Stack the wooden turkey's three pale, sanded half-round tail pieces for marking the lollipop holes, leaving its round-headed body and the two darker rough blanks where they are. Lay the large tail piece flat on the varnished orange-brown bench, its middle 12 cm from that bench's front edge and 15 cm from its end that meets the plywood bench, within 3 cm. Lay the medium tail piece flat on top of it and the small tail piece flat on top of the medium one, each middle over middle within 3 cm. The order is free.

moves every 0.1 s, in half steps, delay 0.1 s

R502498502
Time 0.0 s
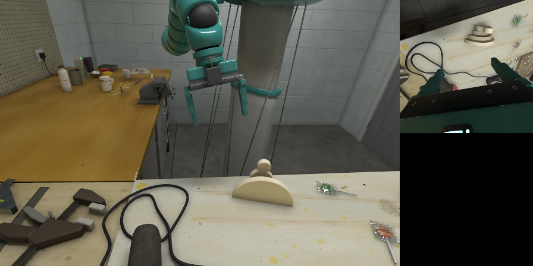C529 R512556366523595478597478507110e486511431

R516504496498506498500e520518499
R535510490495516495500e555544503
R553516485493524491500e581558506
R556520483491530489500e592560510
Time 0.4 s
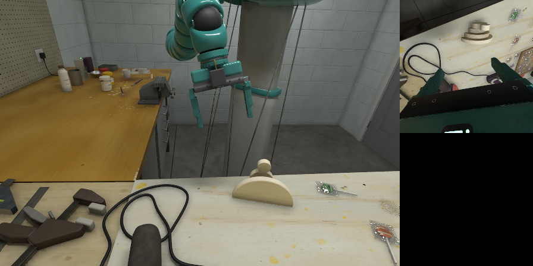C529 R518558364525593473597474498110e496518431

R558522481489532489500e595554516
R556520481489534489500e591546519
R552516481489534489500e587542519
R548518484489534489500e585544519
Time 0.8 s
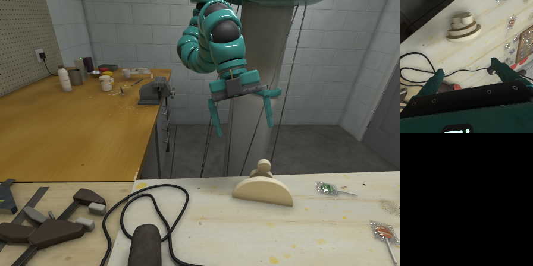C529 R529562360525588461591465478110e515528435

R544516484489534489500e579544520
R543516487488534487500e571544521
R541514487487534490500e569544521
R541514489489534489500e564544524
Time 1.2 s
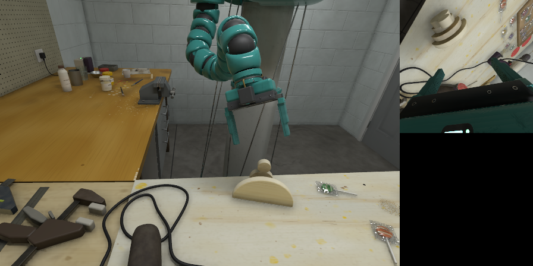C529 R538566356522583448580455460110e530537439

R541512489489536489500
R539510487487536490500
R539510489486534488500
R539510489486534488500
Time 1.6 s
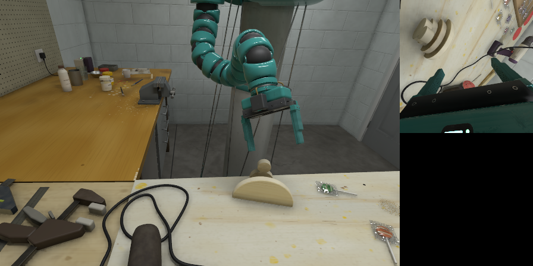C529 R546569354514577437563445446110e541544443

R541512491488534487500
R541514491488534487500
R543514492486534488500
R545516492487534490500
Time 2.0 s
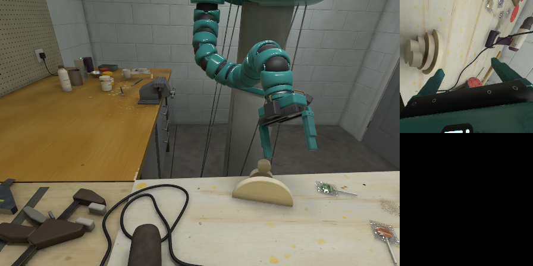C529 R554572351504571429543435437110e549549448

R549514492487534490500
R549516492488534487500
R554518493488532487500
R558520495488532487500
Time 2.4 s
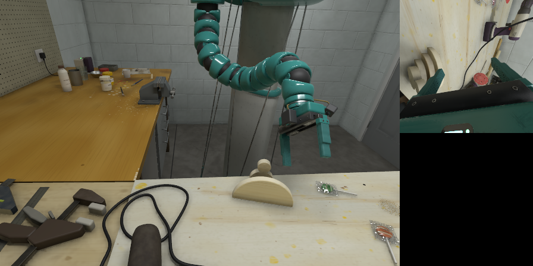C529 R564576349492565425522427435110e557553449

R556518495488530487500
R536512497491520493500
hold
hold
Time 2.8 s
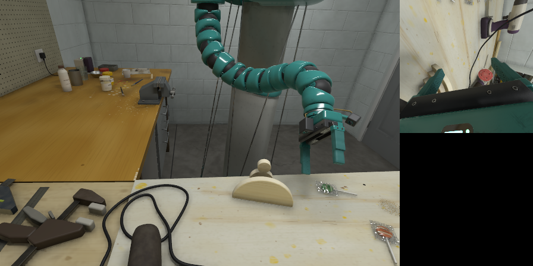C529 R572579348483561423508423437110e562554448

hold
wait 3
R502498504
hold
hold
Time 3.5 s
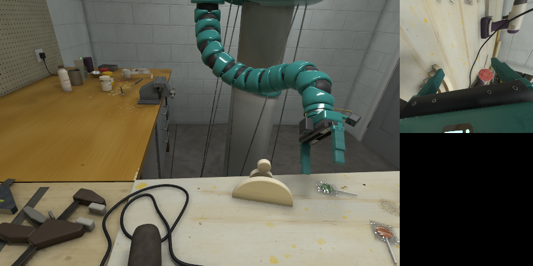C529 R572579349484561423509423437110e562554448

R500498502
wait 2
R501530490
R503560477
R494572470
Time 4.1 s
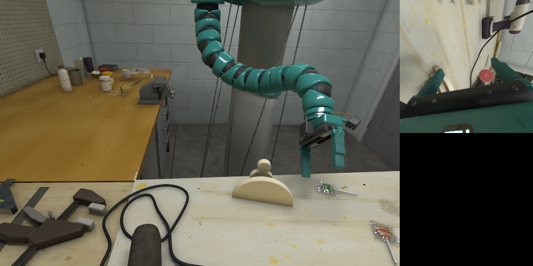C529 R572585346483561423509423437110e561556446

R484566472500500498500
R470538484500502498500
R461512497500504498500
R456498506500506498500
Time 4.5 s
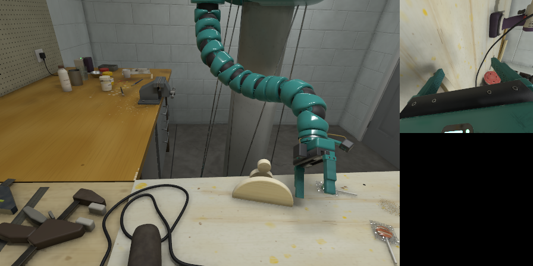C529 R567594342482562423507423436110e556560443

R456498506500508500500
R454498504500508500500
R456498506500508500500
R463500507500508500500
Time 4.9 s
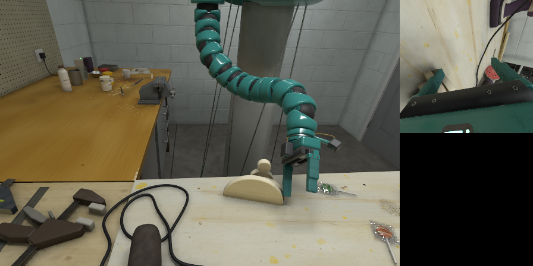C529 R558594343479562424503423436110e553562444

R470502506
R480500503500504502500
hold
hold
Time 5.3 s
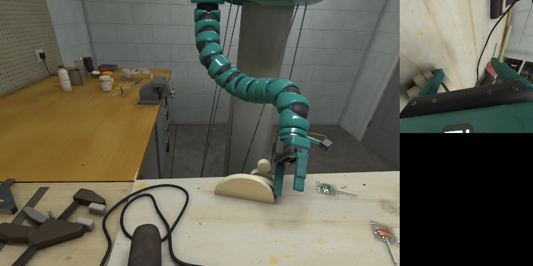C529 R553594344476562425501423436110e552563445

R500500502498500500500
hold
R504482501500498498460
R508452501503498492460
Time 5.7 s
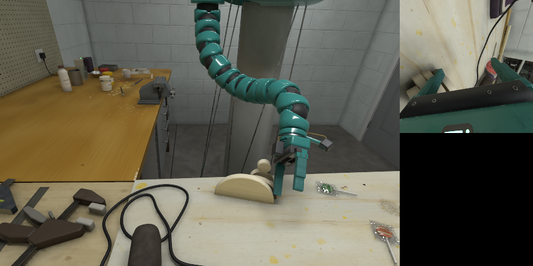C529 R554593344477562425501423436110e552562445

R502432504508496483460
R487436512511494474500
R474454517514492468460
R461474523516492466460
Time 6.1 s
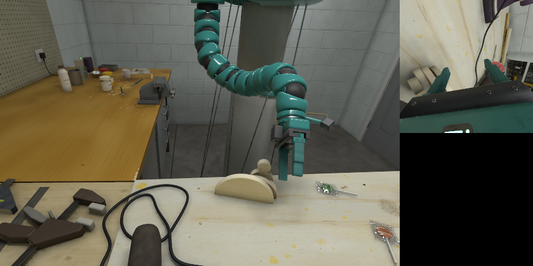C529 R551581346491570429491429431070e549554444

R457492524516492466462
R459504523516492466500
R463508523516492466500
R463508523516490466500
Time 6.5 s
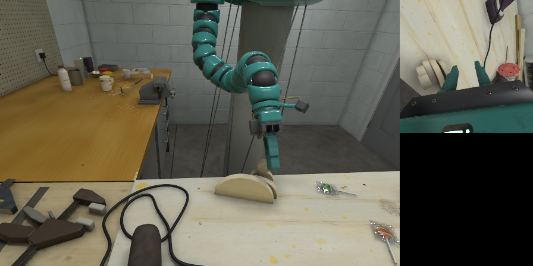C529 R542581351514577437478440423032e537552443

R464506521516490466500
R465508523516490466500
R467508522516490466500
R465508523516490466500
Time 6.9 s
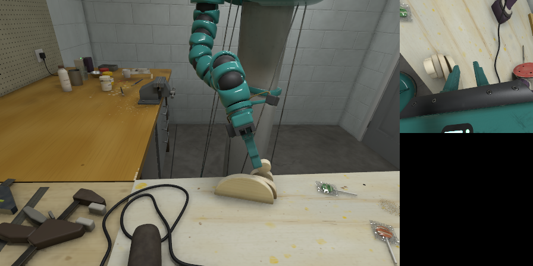C529 R535582355536576446471455416032e521552441

R463508525516492466500
R461506525516492466500
R457508526516490464500
R453514526516490464500
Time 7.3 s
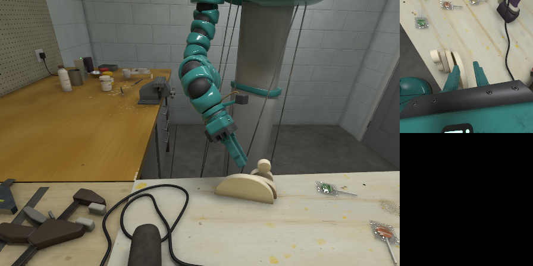C529 R526584360557570457467472410032e501553440

R447518525516490466500
R447524525516490466500
R454520520513494474500
R475510511506498485500
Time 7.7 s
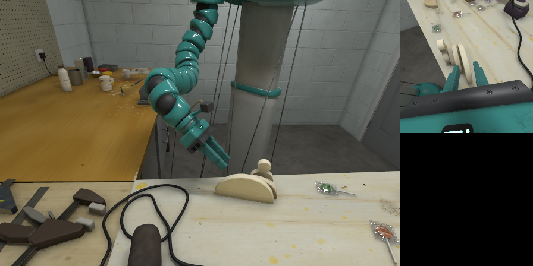C529 R516589364574558467468488406032e477555440

hold
hold
hold
hold
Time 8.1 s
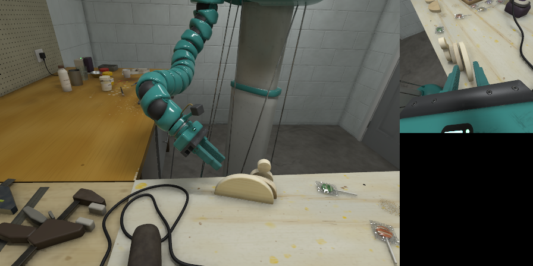C529 R515589365576557468468489406032e475555440

hold
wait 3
R521518493
R538538485500502502500
R541546487
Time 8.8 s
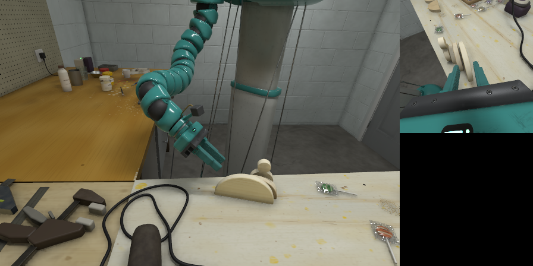C529 R517591363576557468468489406032e476556439

R535542490
R525532491500502500500
R517526494
R510514499
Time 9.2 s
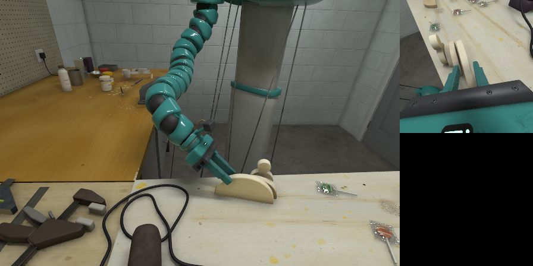C529 R523600361575557467467490406032e477558437

R504504499
hold
R502498500500500500468
hold
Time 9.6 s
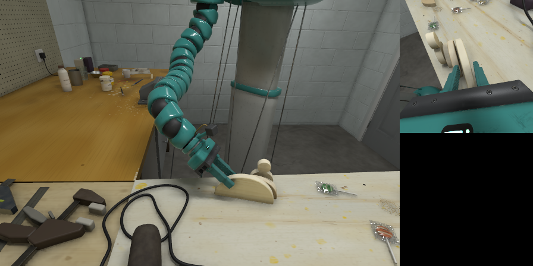C529 R524601361575557467467490406032e477558437

hold
hold
hold
hold
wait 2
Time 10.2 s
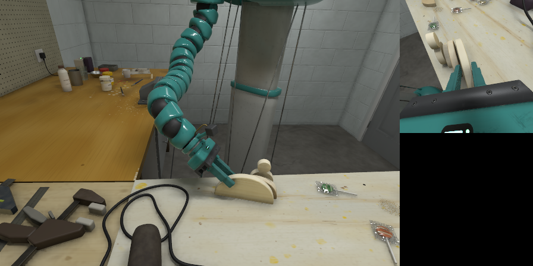C529 R524601361575557467467490406017e477558437

hold
hold
R495474495
R486446486
R467426482496504502500
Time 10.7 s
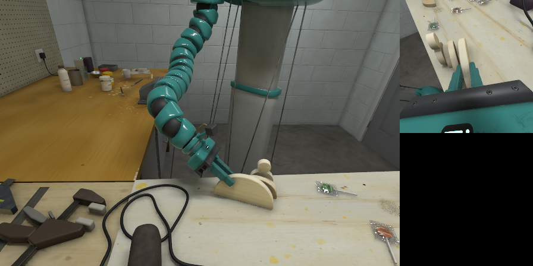C529 R523597360575557467467490406017e476554436

R448422484495508505500e476462503
R425436499491512507500e482484520
R411462515491514509500e496508535
R407486526489516509500e509526541
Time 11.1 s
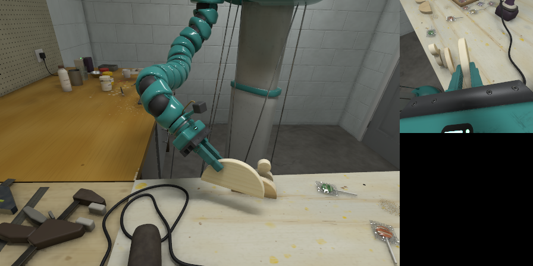C529 R510583358569559459461483410017e474551440

R407504532487516510500
R406514538487518512500
R405520542488520514500
R405522546486522516500
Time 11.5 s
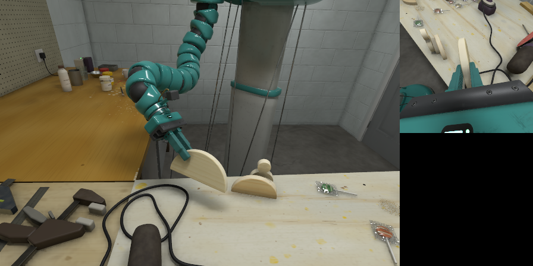C529 R489583365558560445451472418017e478559448

R406522550486522516500
R408518554484522516500
R409518558484524516500
R413516561484524516500e511538551
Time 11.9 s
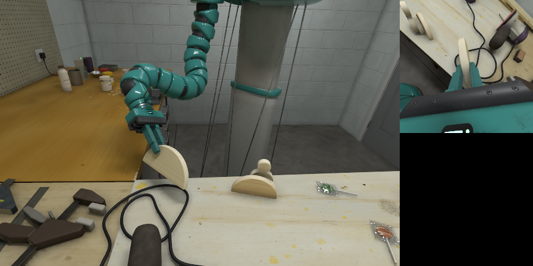C529 R468587377541558430442457431017e480568459

R416516567484524518500e511538553
R418516571484524518500e507540556
R419516573484522516500e505538558
R421514575484522514500e501534554
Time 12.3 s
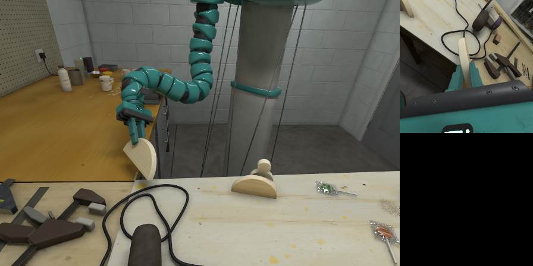C529 R450590391520553418437443448017e482576470

R423516578486520514500e499532553
R427520578488518514500
R427526576490518513500
R434532567489516511500
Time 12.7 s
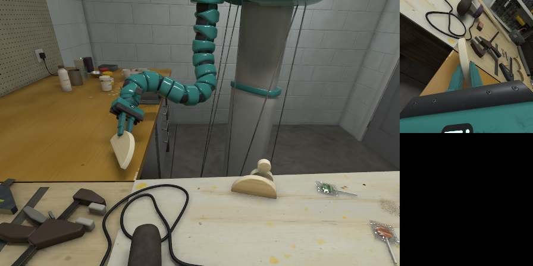C529 R433594408503545411437432463017e481583481

R441534556491514509500
R455534544493510507500
R472532532497508504500
R482528520
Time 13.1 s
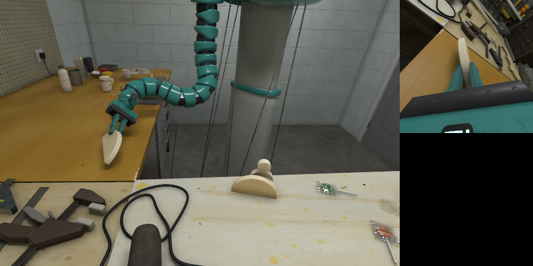C529 R421601419493539408438426473017e479589488

R488520514
R493510507
R499504504
R502500502
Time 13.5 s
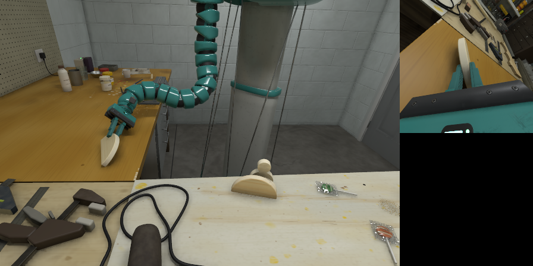C529 R418605421491539408438426474017e478590490

hold
hold
R504500499499500504525
R504502501497500506500
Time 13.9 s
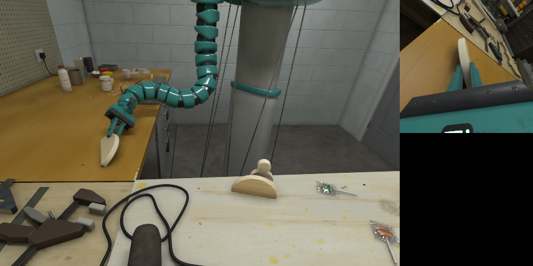C529 R418605421491539408438426475017e478590490

R506502501499500508500
R506500501499500508500e510500499
R506502501499500506500
R504500499499498508510
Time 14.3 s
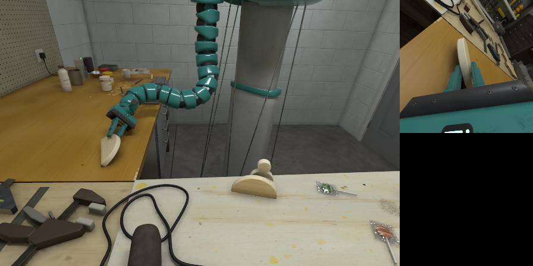C529 R419606422489536407442422477042e481591490

R508500499503492520500
R512502500508488529500
R514502500510486535500
R516500500510486535504
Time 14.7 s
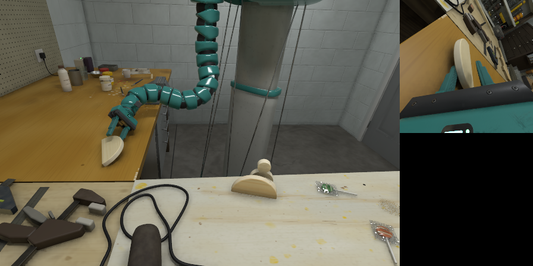C529 R421606422489538408457415470044e481593493

R516502500510484535500
R518504500510486533500
R519502508505490520500
R522500517501496508500
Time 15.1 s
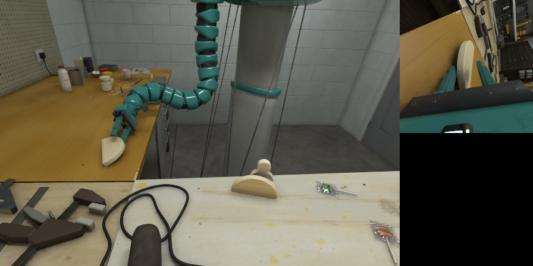C529 R424607422488542410482410461048e482595497

R523498521
R525494523e525498505
R526476529e521494509
R526460531e511496525
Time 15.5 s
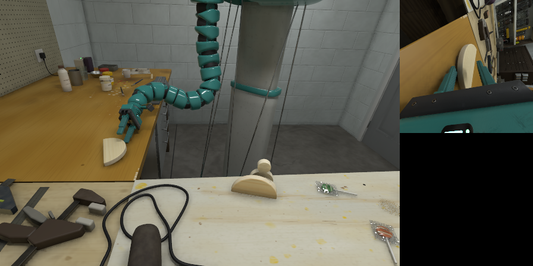C529 R428606427489542410483410460048e487595499

R520468518e503498524
R509486505e497500510
hold
R502500500
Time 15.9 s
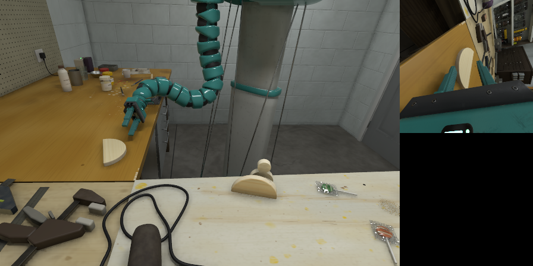C529 R431601430488542410483410460048e488595502

hold
hold
R526478483505496493484e491490495
R552458463512494486500e483482490
R570454445516490482500e470480488
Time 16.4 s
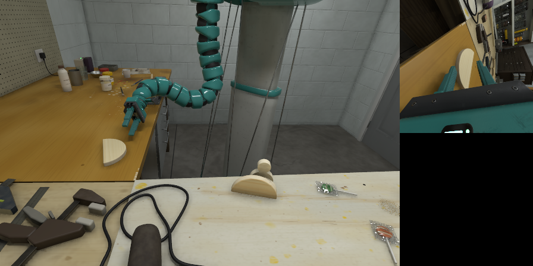C529 R434599428492544411481411458048e486593501

R577458436515488478500e458480483
R582470431517488476500e449478476
R586480429519486473500e443476465
R584486429519486471500e440474455
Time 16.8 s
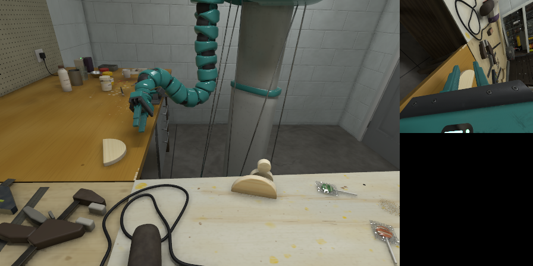C529 R450591414506555417471421445032e476588496

R578490432519486471500e441470449
R577492436521486473500e443468445
R577494440521484473500e446466440
R578494446521486471500e454466439
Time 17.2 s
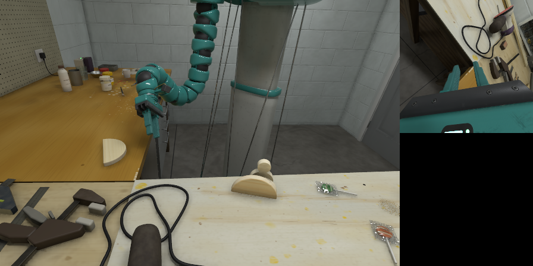C529 R466590400526564428463437431032e465582485

R578492448521486471500e462462438
R582492449521486471500e474464435
R586490451521486473500e497470426
R593490454521488473500e522480419
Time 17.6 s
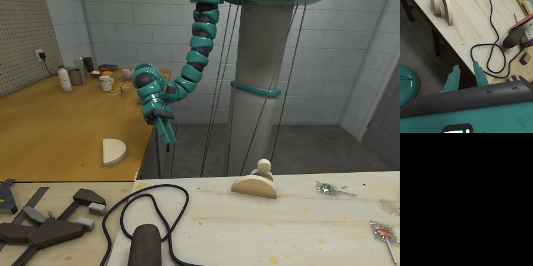C529 R482589388547566442460457419032e460574470

R599488453519488473500e536484419
R603492455519488473500
R605494456517488476500
R604506459517488478500
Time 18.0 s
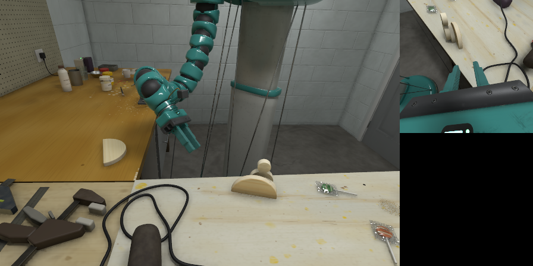C529 R503588378565562456462477411032e468571453

R600510459514490482500
R588518465508494487500
R571526473505498493500
R540516485
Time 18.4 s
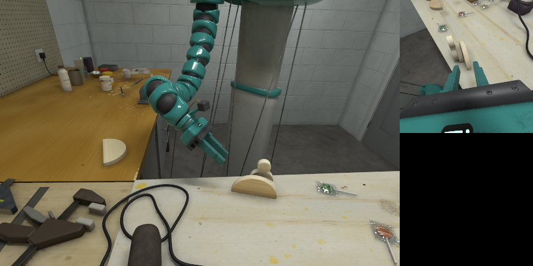C529 R522591370575557466466490407032e478571443

R516506496
hold
hold
hold
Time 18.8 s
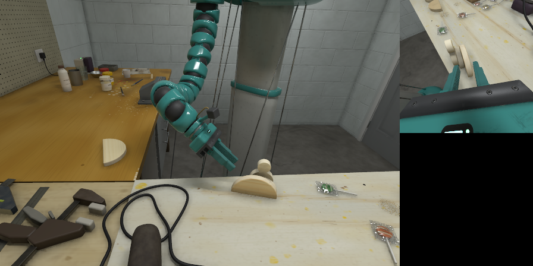C529 R525593369575557466466490407032e480571443

R515514494
R529528488
R536536485
R532534486
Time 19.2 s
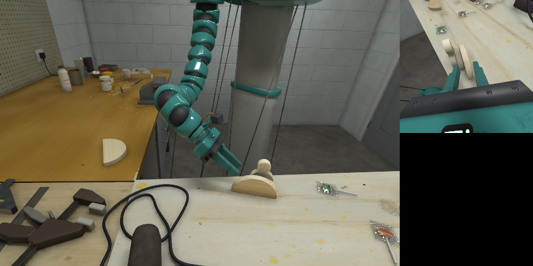C529 R530598366575557467466491407032e483573442

R527532491
R519528494
R513522494
R511516495
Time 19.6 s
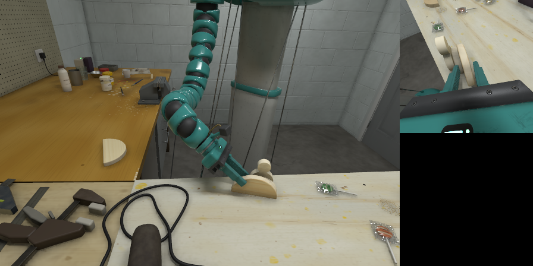C529 R534604364575557467466491407032e487574441

hold
hold
R500498502500500500468
R502500502
hold
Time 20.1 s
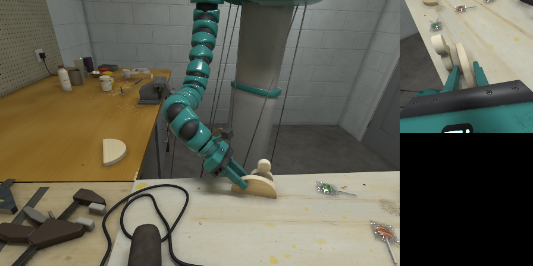C529 R535605364575557467466490407032e487575441

hold
hold
hold
hold
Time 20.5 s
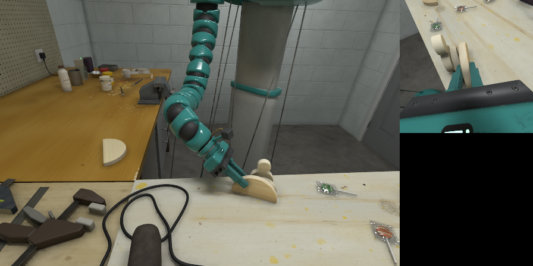C529 R535605364575557467466490407017e487575441

hold
R493472493
R484444486498500502500
R463422480497504504500
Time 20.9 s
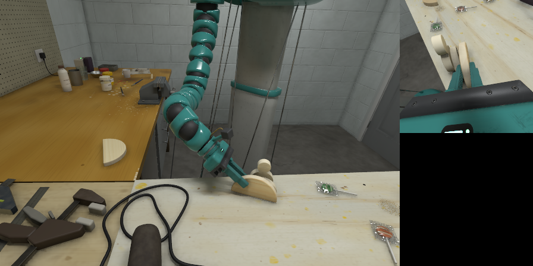C529 R534601363575557466465490407017e486571439

R443420483495508505500
R419436496493512505500
R403460510491514507500
R394484522489516509500
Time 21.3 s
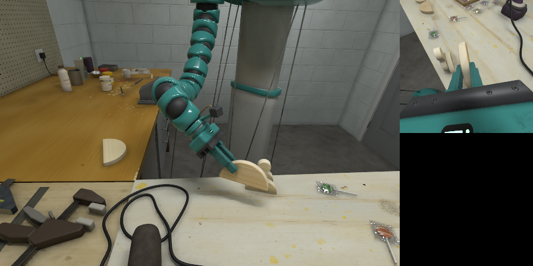C529 R519587361569559458460484410017e477566441

R390502526489518509500e437518556
R389506528487518512500
R389510532485520512500
R392510538486522514500
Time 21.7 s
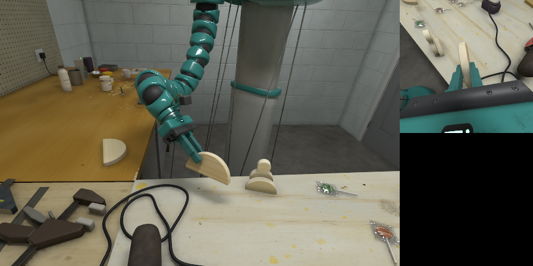C529 R496587367558560445450473418017e465571454

R394510542486524514500
R397508545484524514500
R398510551484524514500
R400510557484524514500e468526595
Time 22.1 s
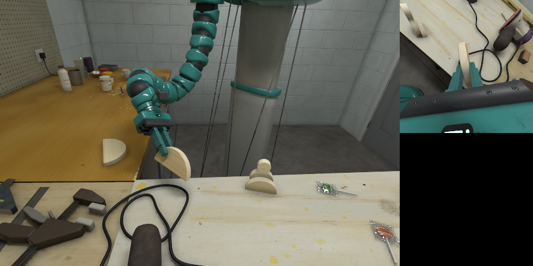C529 R473589376540558430440459431017e457576472

R403508563484524514500
R406508566484524514500
R410508572484522514500
R413506574486520514500
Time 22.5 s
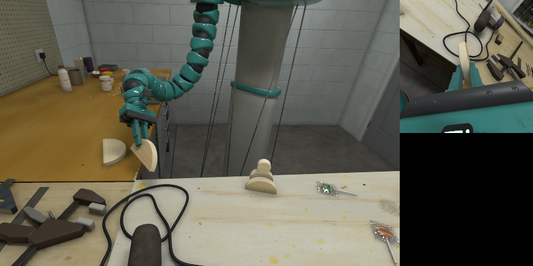C529 R452590390521553418435445448017e453581493

R413510576485520512500
R415514573487520512500
R419518573487518512500
R426526566489516509500
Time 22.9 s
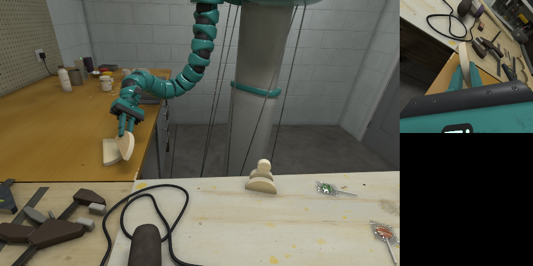C529 R433593406504546411434435463017e453585511

R434534555491514507500e505518558
R448532539493510507500
R465532527497508504500
R478526517
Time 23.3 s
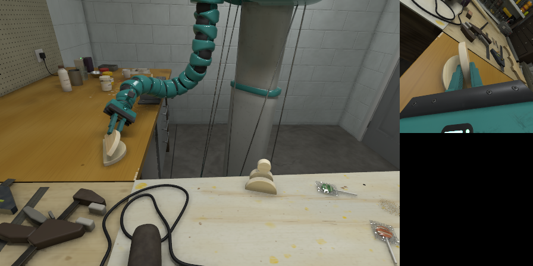C529 R421600417495541409435430472017e454589520

R487520512500502502500
R495510507
hold
R504500499
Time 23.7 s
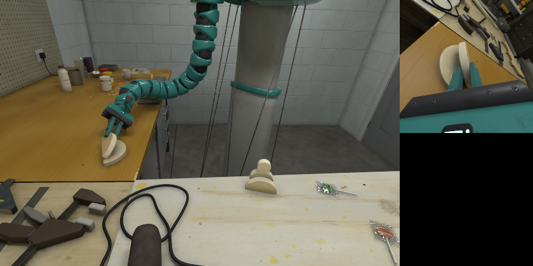C529 R417603419493540409435429474017e454590521

R504500499
hold
R504500499500500502513
R504500501499500504500
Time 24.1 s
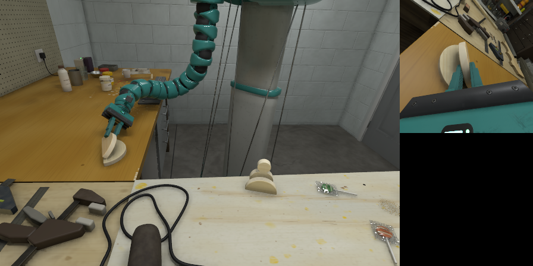C529 R418603419492540409435428474017e455590521

R504500501499500506500
R504500501497500508500
R504500499497500508500
R504500499497500506500
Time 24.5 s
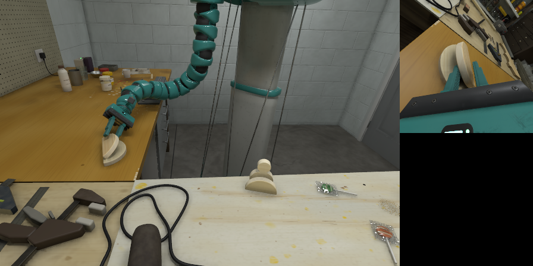C529 R418604419490538408439424476030e457591522

R506498501500496512506
R512496502503490526500
R516494502508486533506
R518494500509484535500
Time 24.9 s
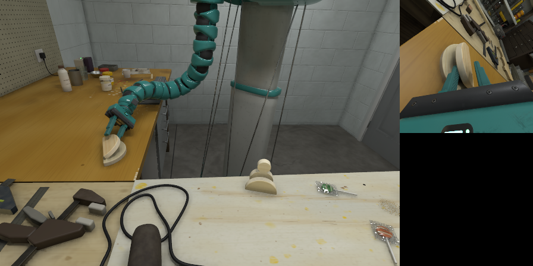C529 R420604419490538408453417470042e457591524

R520494499509484535506
R520494499509484535500
R521498505507486527500
R500498502500502498500
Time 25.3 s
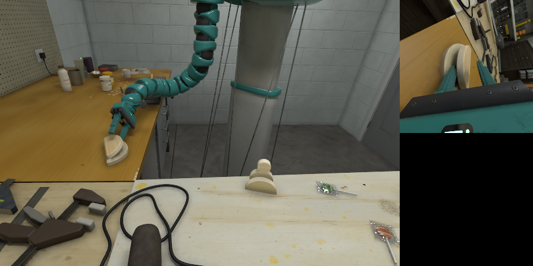C529 R424603419491542410478411461048e456588525

hold
R498498500
hold
R502500500
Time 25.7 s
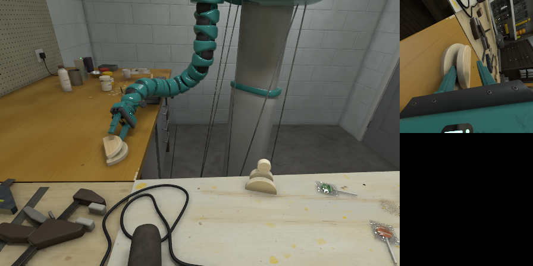C529 R423603419490541409472411463048e456588525

hold
Re507510493
R502498502e516518486
Re520520481
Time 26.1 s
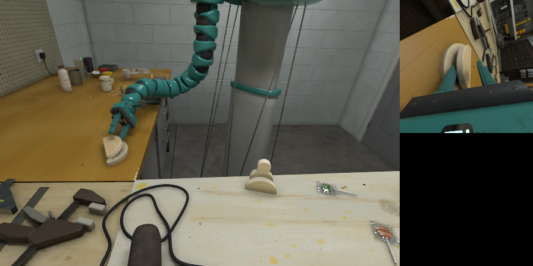C529 R423603419490541409472412463047e458590523

Re521520477
Re523518477
Re523516475
Re523514473
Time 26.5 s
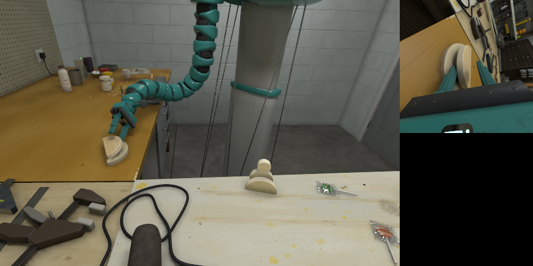C529 R423603419490541409472411463048e463594518

Re523512473
hold
hold
hold
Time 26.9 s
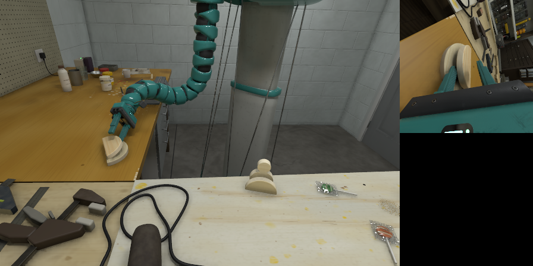C529 R423603419490541409472411463048e466596515

R510496503
R517494506
R523494509500502500500
R526492513500504500500
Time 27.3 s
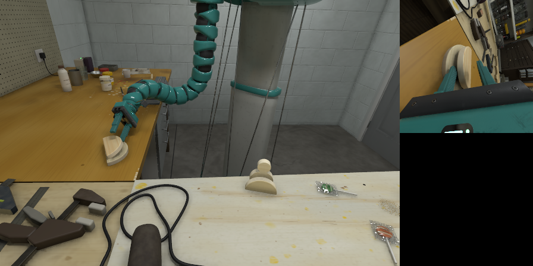C529 R425602420489541409472411463048e468596516

R528478515500506500500
R526462515498506500500
R517468508498504500500
hold
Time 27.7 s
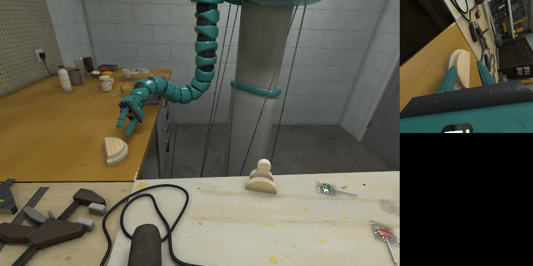C529 R430597423486541410470411465048e473595518

hold
hold
hold
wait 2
R504498499
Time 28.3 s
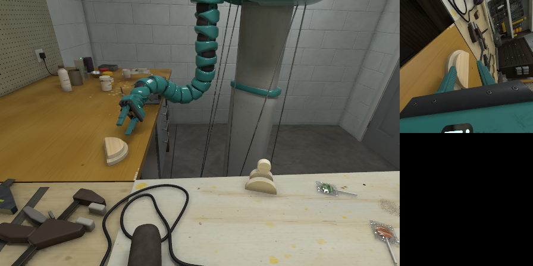C529 R430597423486541410470411465048e473595518

hold
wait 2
R530474484501504494540e521496473
R560454466500510486540
R580450449500512482540
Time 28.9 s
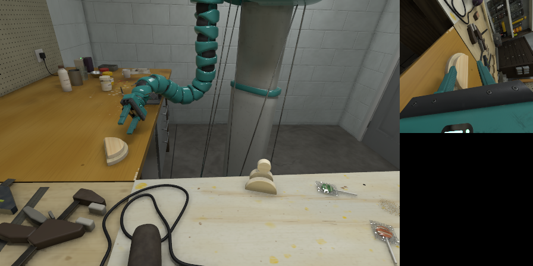C529 R436592420484541410465413466048e477594513

R587458441501512480540
R588466434501514478540
R588474432501514476535
R588478428501516474500
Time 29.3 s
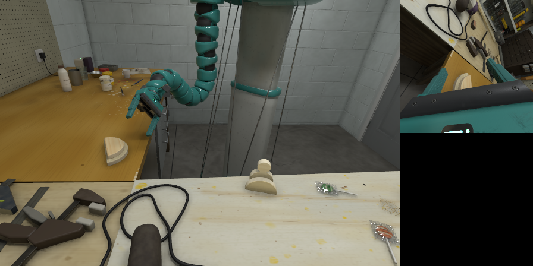C529 R453585406482545412448420469110e487590499

R587482426500518472500e563482425
R589484426500518472500e569480425
R592486428500518472500e572478428
R595488436500520470500e576476434
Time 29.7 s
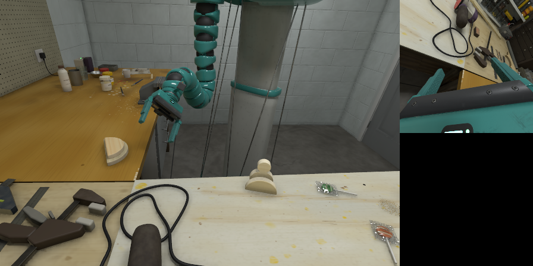C529 R471581390481549415429433478110e501586483

R597488441500520470500e583474439
R603490451502520469500
R608488458502520467500
R611484472500520468500
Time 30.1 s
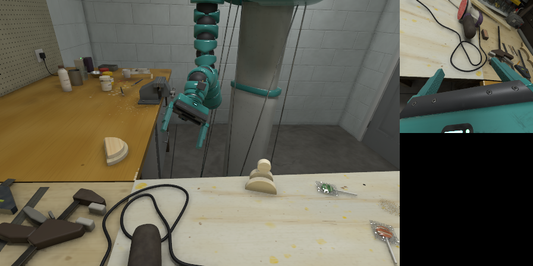C529 R492579379480554418413452490110e519580471

R615486485500520470500
R617486497500520472500
R616488509502518471500
R613490520500516472500
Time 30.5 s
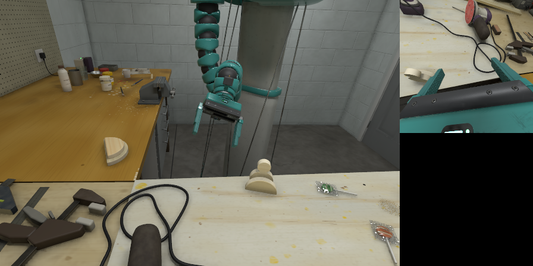C529 R517577377480559422404472503110e538574470

R614494524501516474500
R611510518501514476500
R606528511501514478500
R588560495501514480500
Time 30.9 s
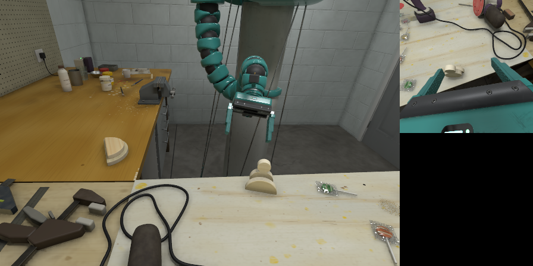C529 R540579381483562424402490514110e554571475

R564580482500512482500
R535586471500506486500
R513576472501502492500
R502546484499500496500
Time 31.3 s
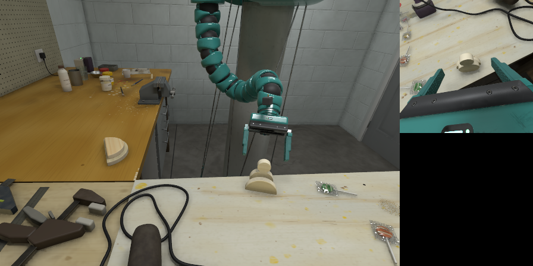C529 R549595375483564425402499521110e556575474

R498518496
R498502500
hold
hold
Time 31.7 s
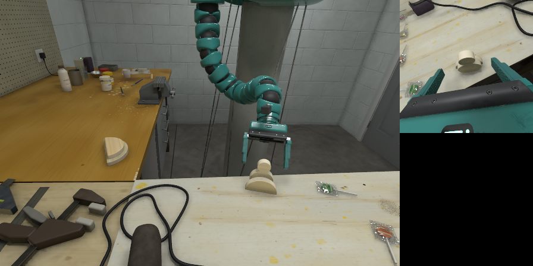C529 R549597375484564425402500521110e555576474

hold
hold
R498502500
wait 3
R497516490
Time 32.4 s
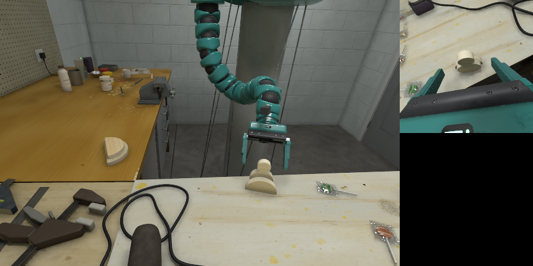C529 R549598375484564425402500521110e555576474

R493534479
R491542475
R493540475
R497536478
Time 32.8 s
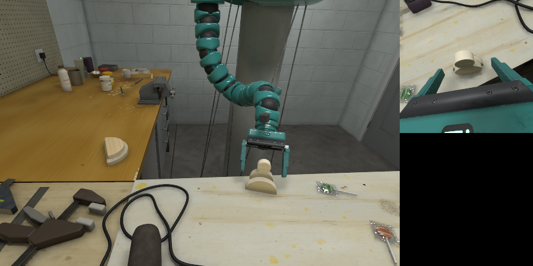C529 R547605370484564425402500521110e551579471

R496528484
R497522488
R499518490
hold
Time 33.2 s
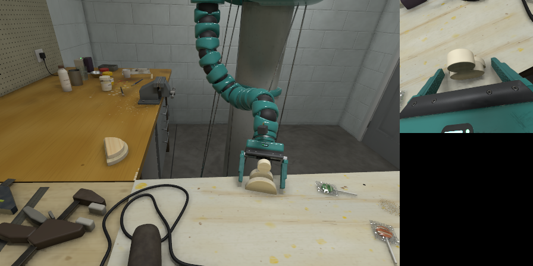C529 R546611367484564425402500521110e549581469

R500500498
R500498500500500500460
R500498500500500500460
R500498502500500500460
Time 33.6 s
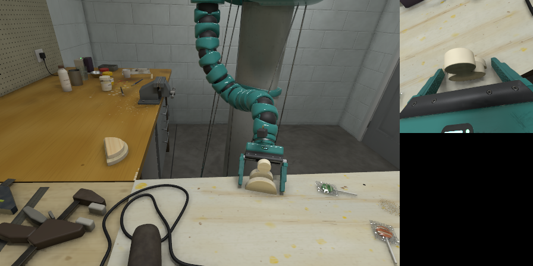C529 R546612366484564425402500521107e549581468

R500498502500500500460
R500498500500500500490
R500498500500500500490
R500498500500500500490
hold
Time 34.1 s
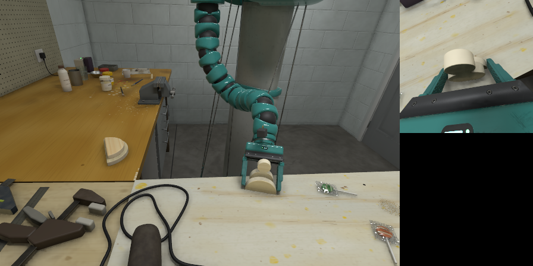C529 R546611366484565425402500521090e549581468

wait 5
R502498502
hold
R502498502
hold
hold
R499472496
R498440488
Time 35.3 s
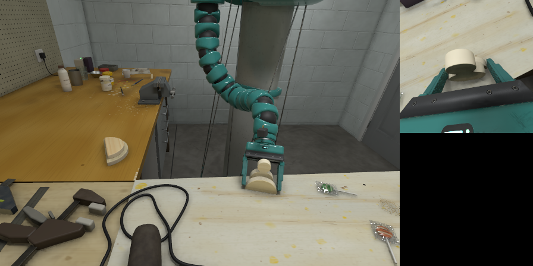C529 R546609366484564425402500521090e549580468

R498414486502496504500
R498406486507490509500
R491402489512484515500
R475408491517478520500
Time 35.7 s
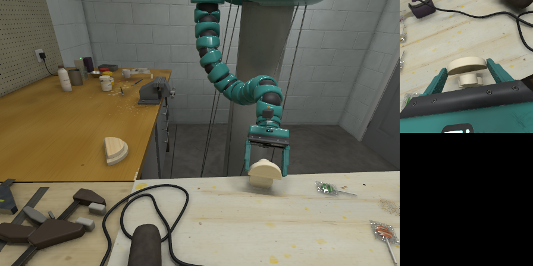C529 R545590363486567427401494514090e551570461

R451432496519476524500
R428460503519474524500
R416484507519474524500e452482470
R414502509519474524500
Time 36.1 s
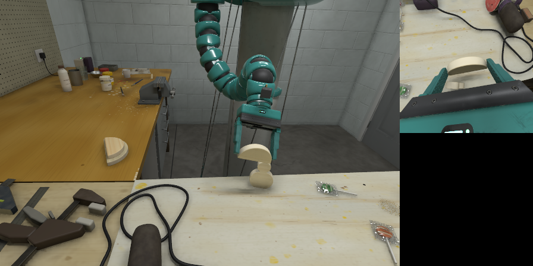C529 R532580363487573433403477493090e544562452

R419512510519474524500
R421510512517474524500
R425510514517476524500
R427508511517476524500
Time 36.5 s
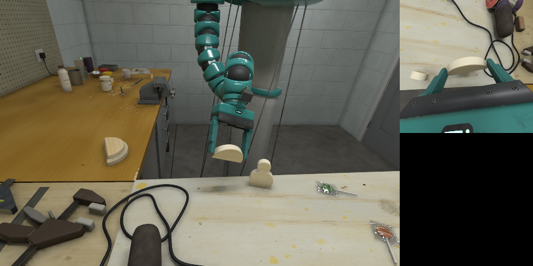C529 R515583365486579441412463471090e532563448

R431508513519474522500
R434508516519474522500
R436508518517476522500e464494488
R436508520517476524500e481490490
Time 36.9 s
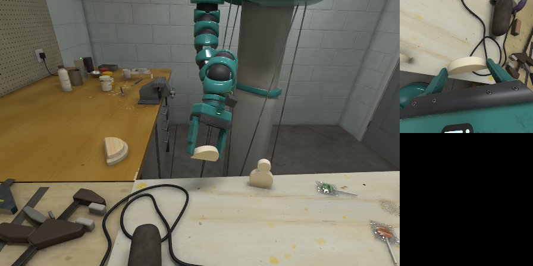C529 R500585368483584449426455451090e521562445

R440508522519474524500e485490494
R441506524519474524500e487490494
R439506526517476524500e487494496
R441506526517476522500e490496501
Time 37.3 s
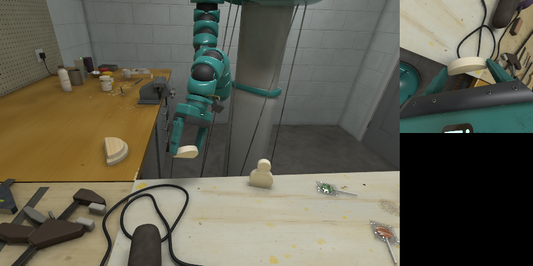C529 R487587373477587457445452432090e518560444

R441506528517474522500e490494499
R441504530517474524500e492496501
R442506532517474524500e492498503
R442506534517476524500e495498505
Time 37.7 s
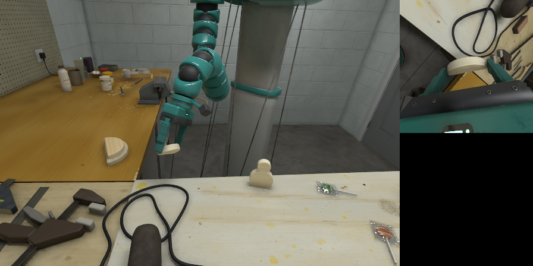C529 R474588379471588463468454417090e516560444

R442506536517476524500e495500507
R443506540517474524500e489508509
R441506542519474524500e477518511
R437506544519476524500e470526514
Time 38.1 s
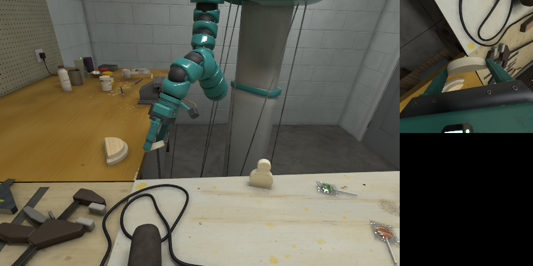C529 R461590387462587468492462408090e513561446

R437508544517476522500e466528518
R435508547517474522500
R434508549519474524500
R430508551517476524500
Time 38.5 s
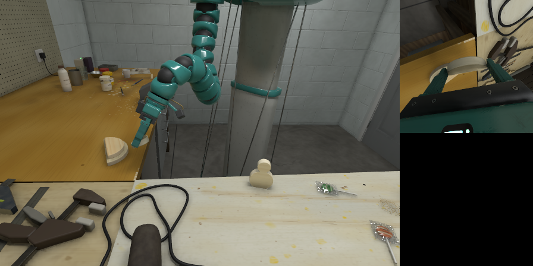C529 R445592398453583471518477404090e505568451

R426516552517476524500
R424524552517474524500e455540542
R427528548517476522500
R435530541515480520500
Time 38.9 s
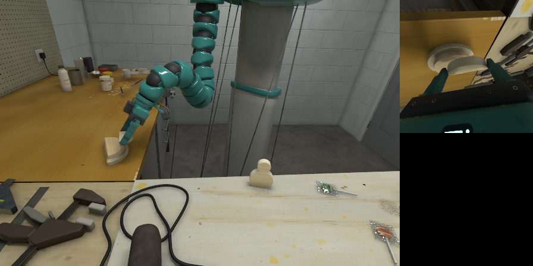C529 R431596408446579472535491407090e496576460

R452532532510484515500
R466530520507488511500
R475524513
R485520508
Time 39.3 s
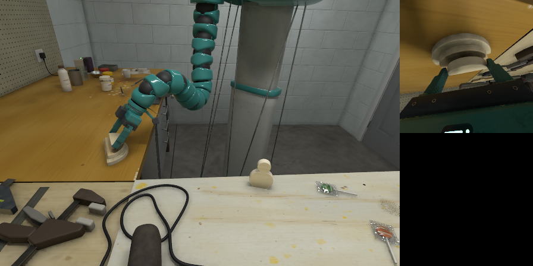C529 R422603413442576472544500410090e490582467

R495512505
R502504502
hold
hold
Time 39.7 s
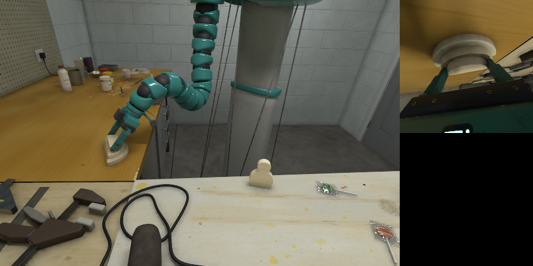C529 R421605413442576472544500410090e490582468

hold
hold
hold
hold
R504498499
hold
hold
hold
R502498500500500500511
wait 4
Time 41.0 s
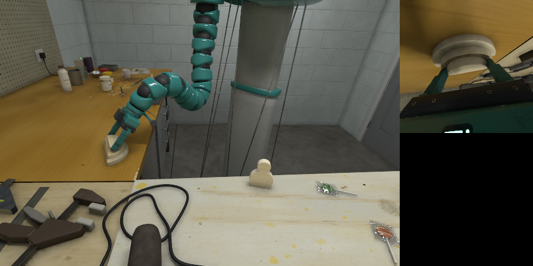C529 R421604413442577472544500410098e490582467

hold
R506486503500500500509
R515460506e507484493
R526438511e511474489
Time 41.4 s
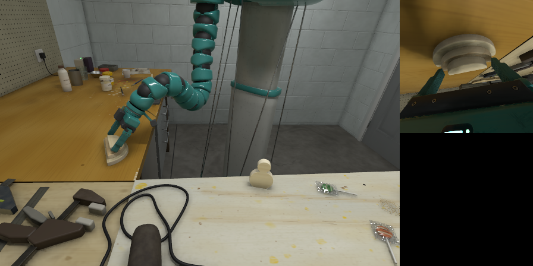C529 R422603414442577472544500410110e490581467

R536424516e511468489
R540426517e511470491
R538434517e515470488
R528454513e518476486
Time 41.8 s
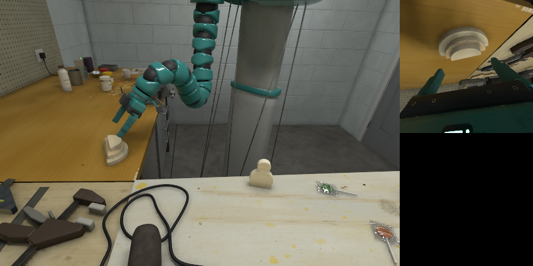C529 R429588417442576471544500410110e493575465

R515476504e513486488
R506492501
hold
hold
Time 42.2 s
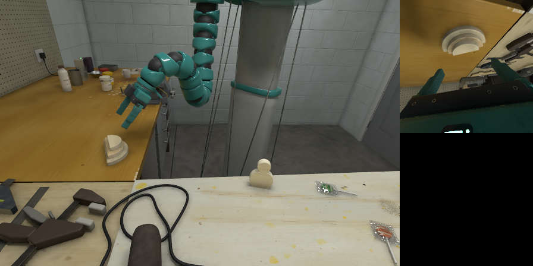C529 R431584418442577472544500410110e495573464

hold
hold
hold
hold
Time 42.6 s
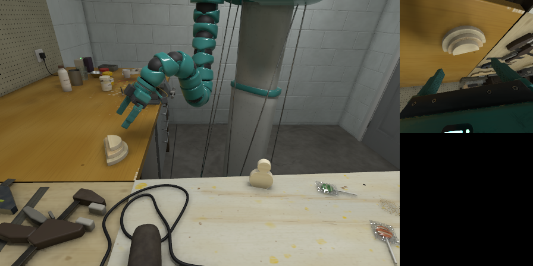C529 R431584418442577472544500410110e495573464

hold
hold
hold
hold
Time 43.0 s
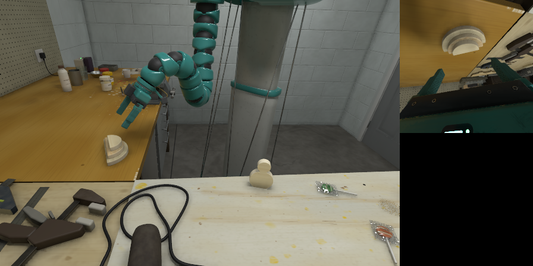C529 R431584418442577472544500410110e495573464

done
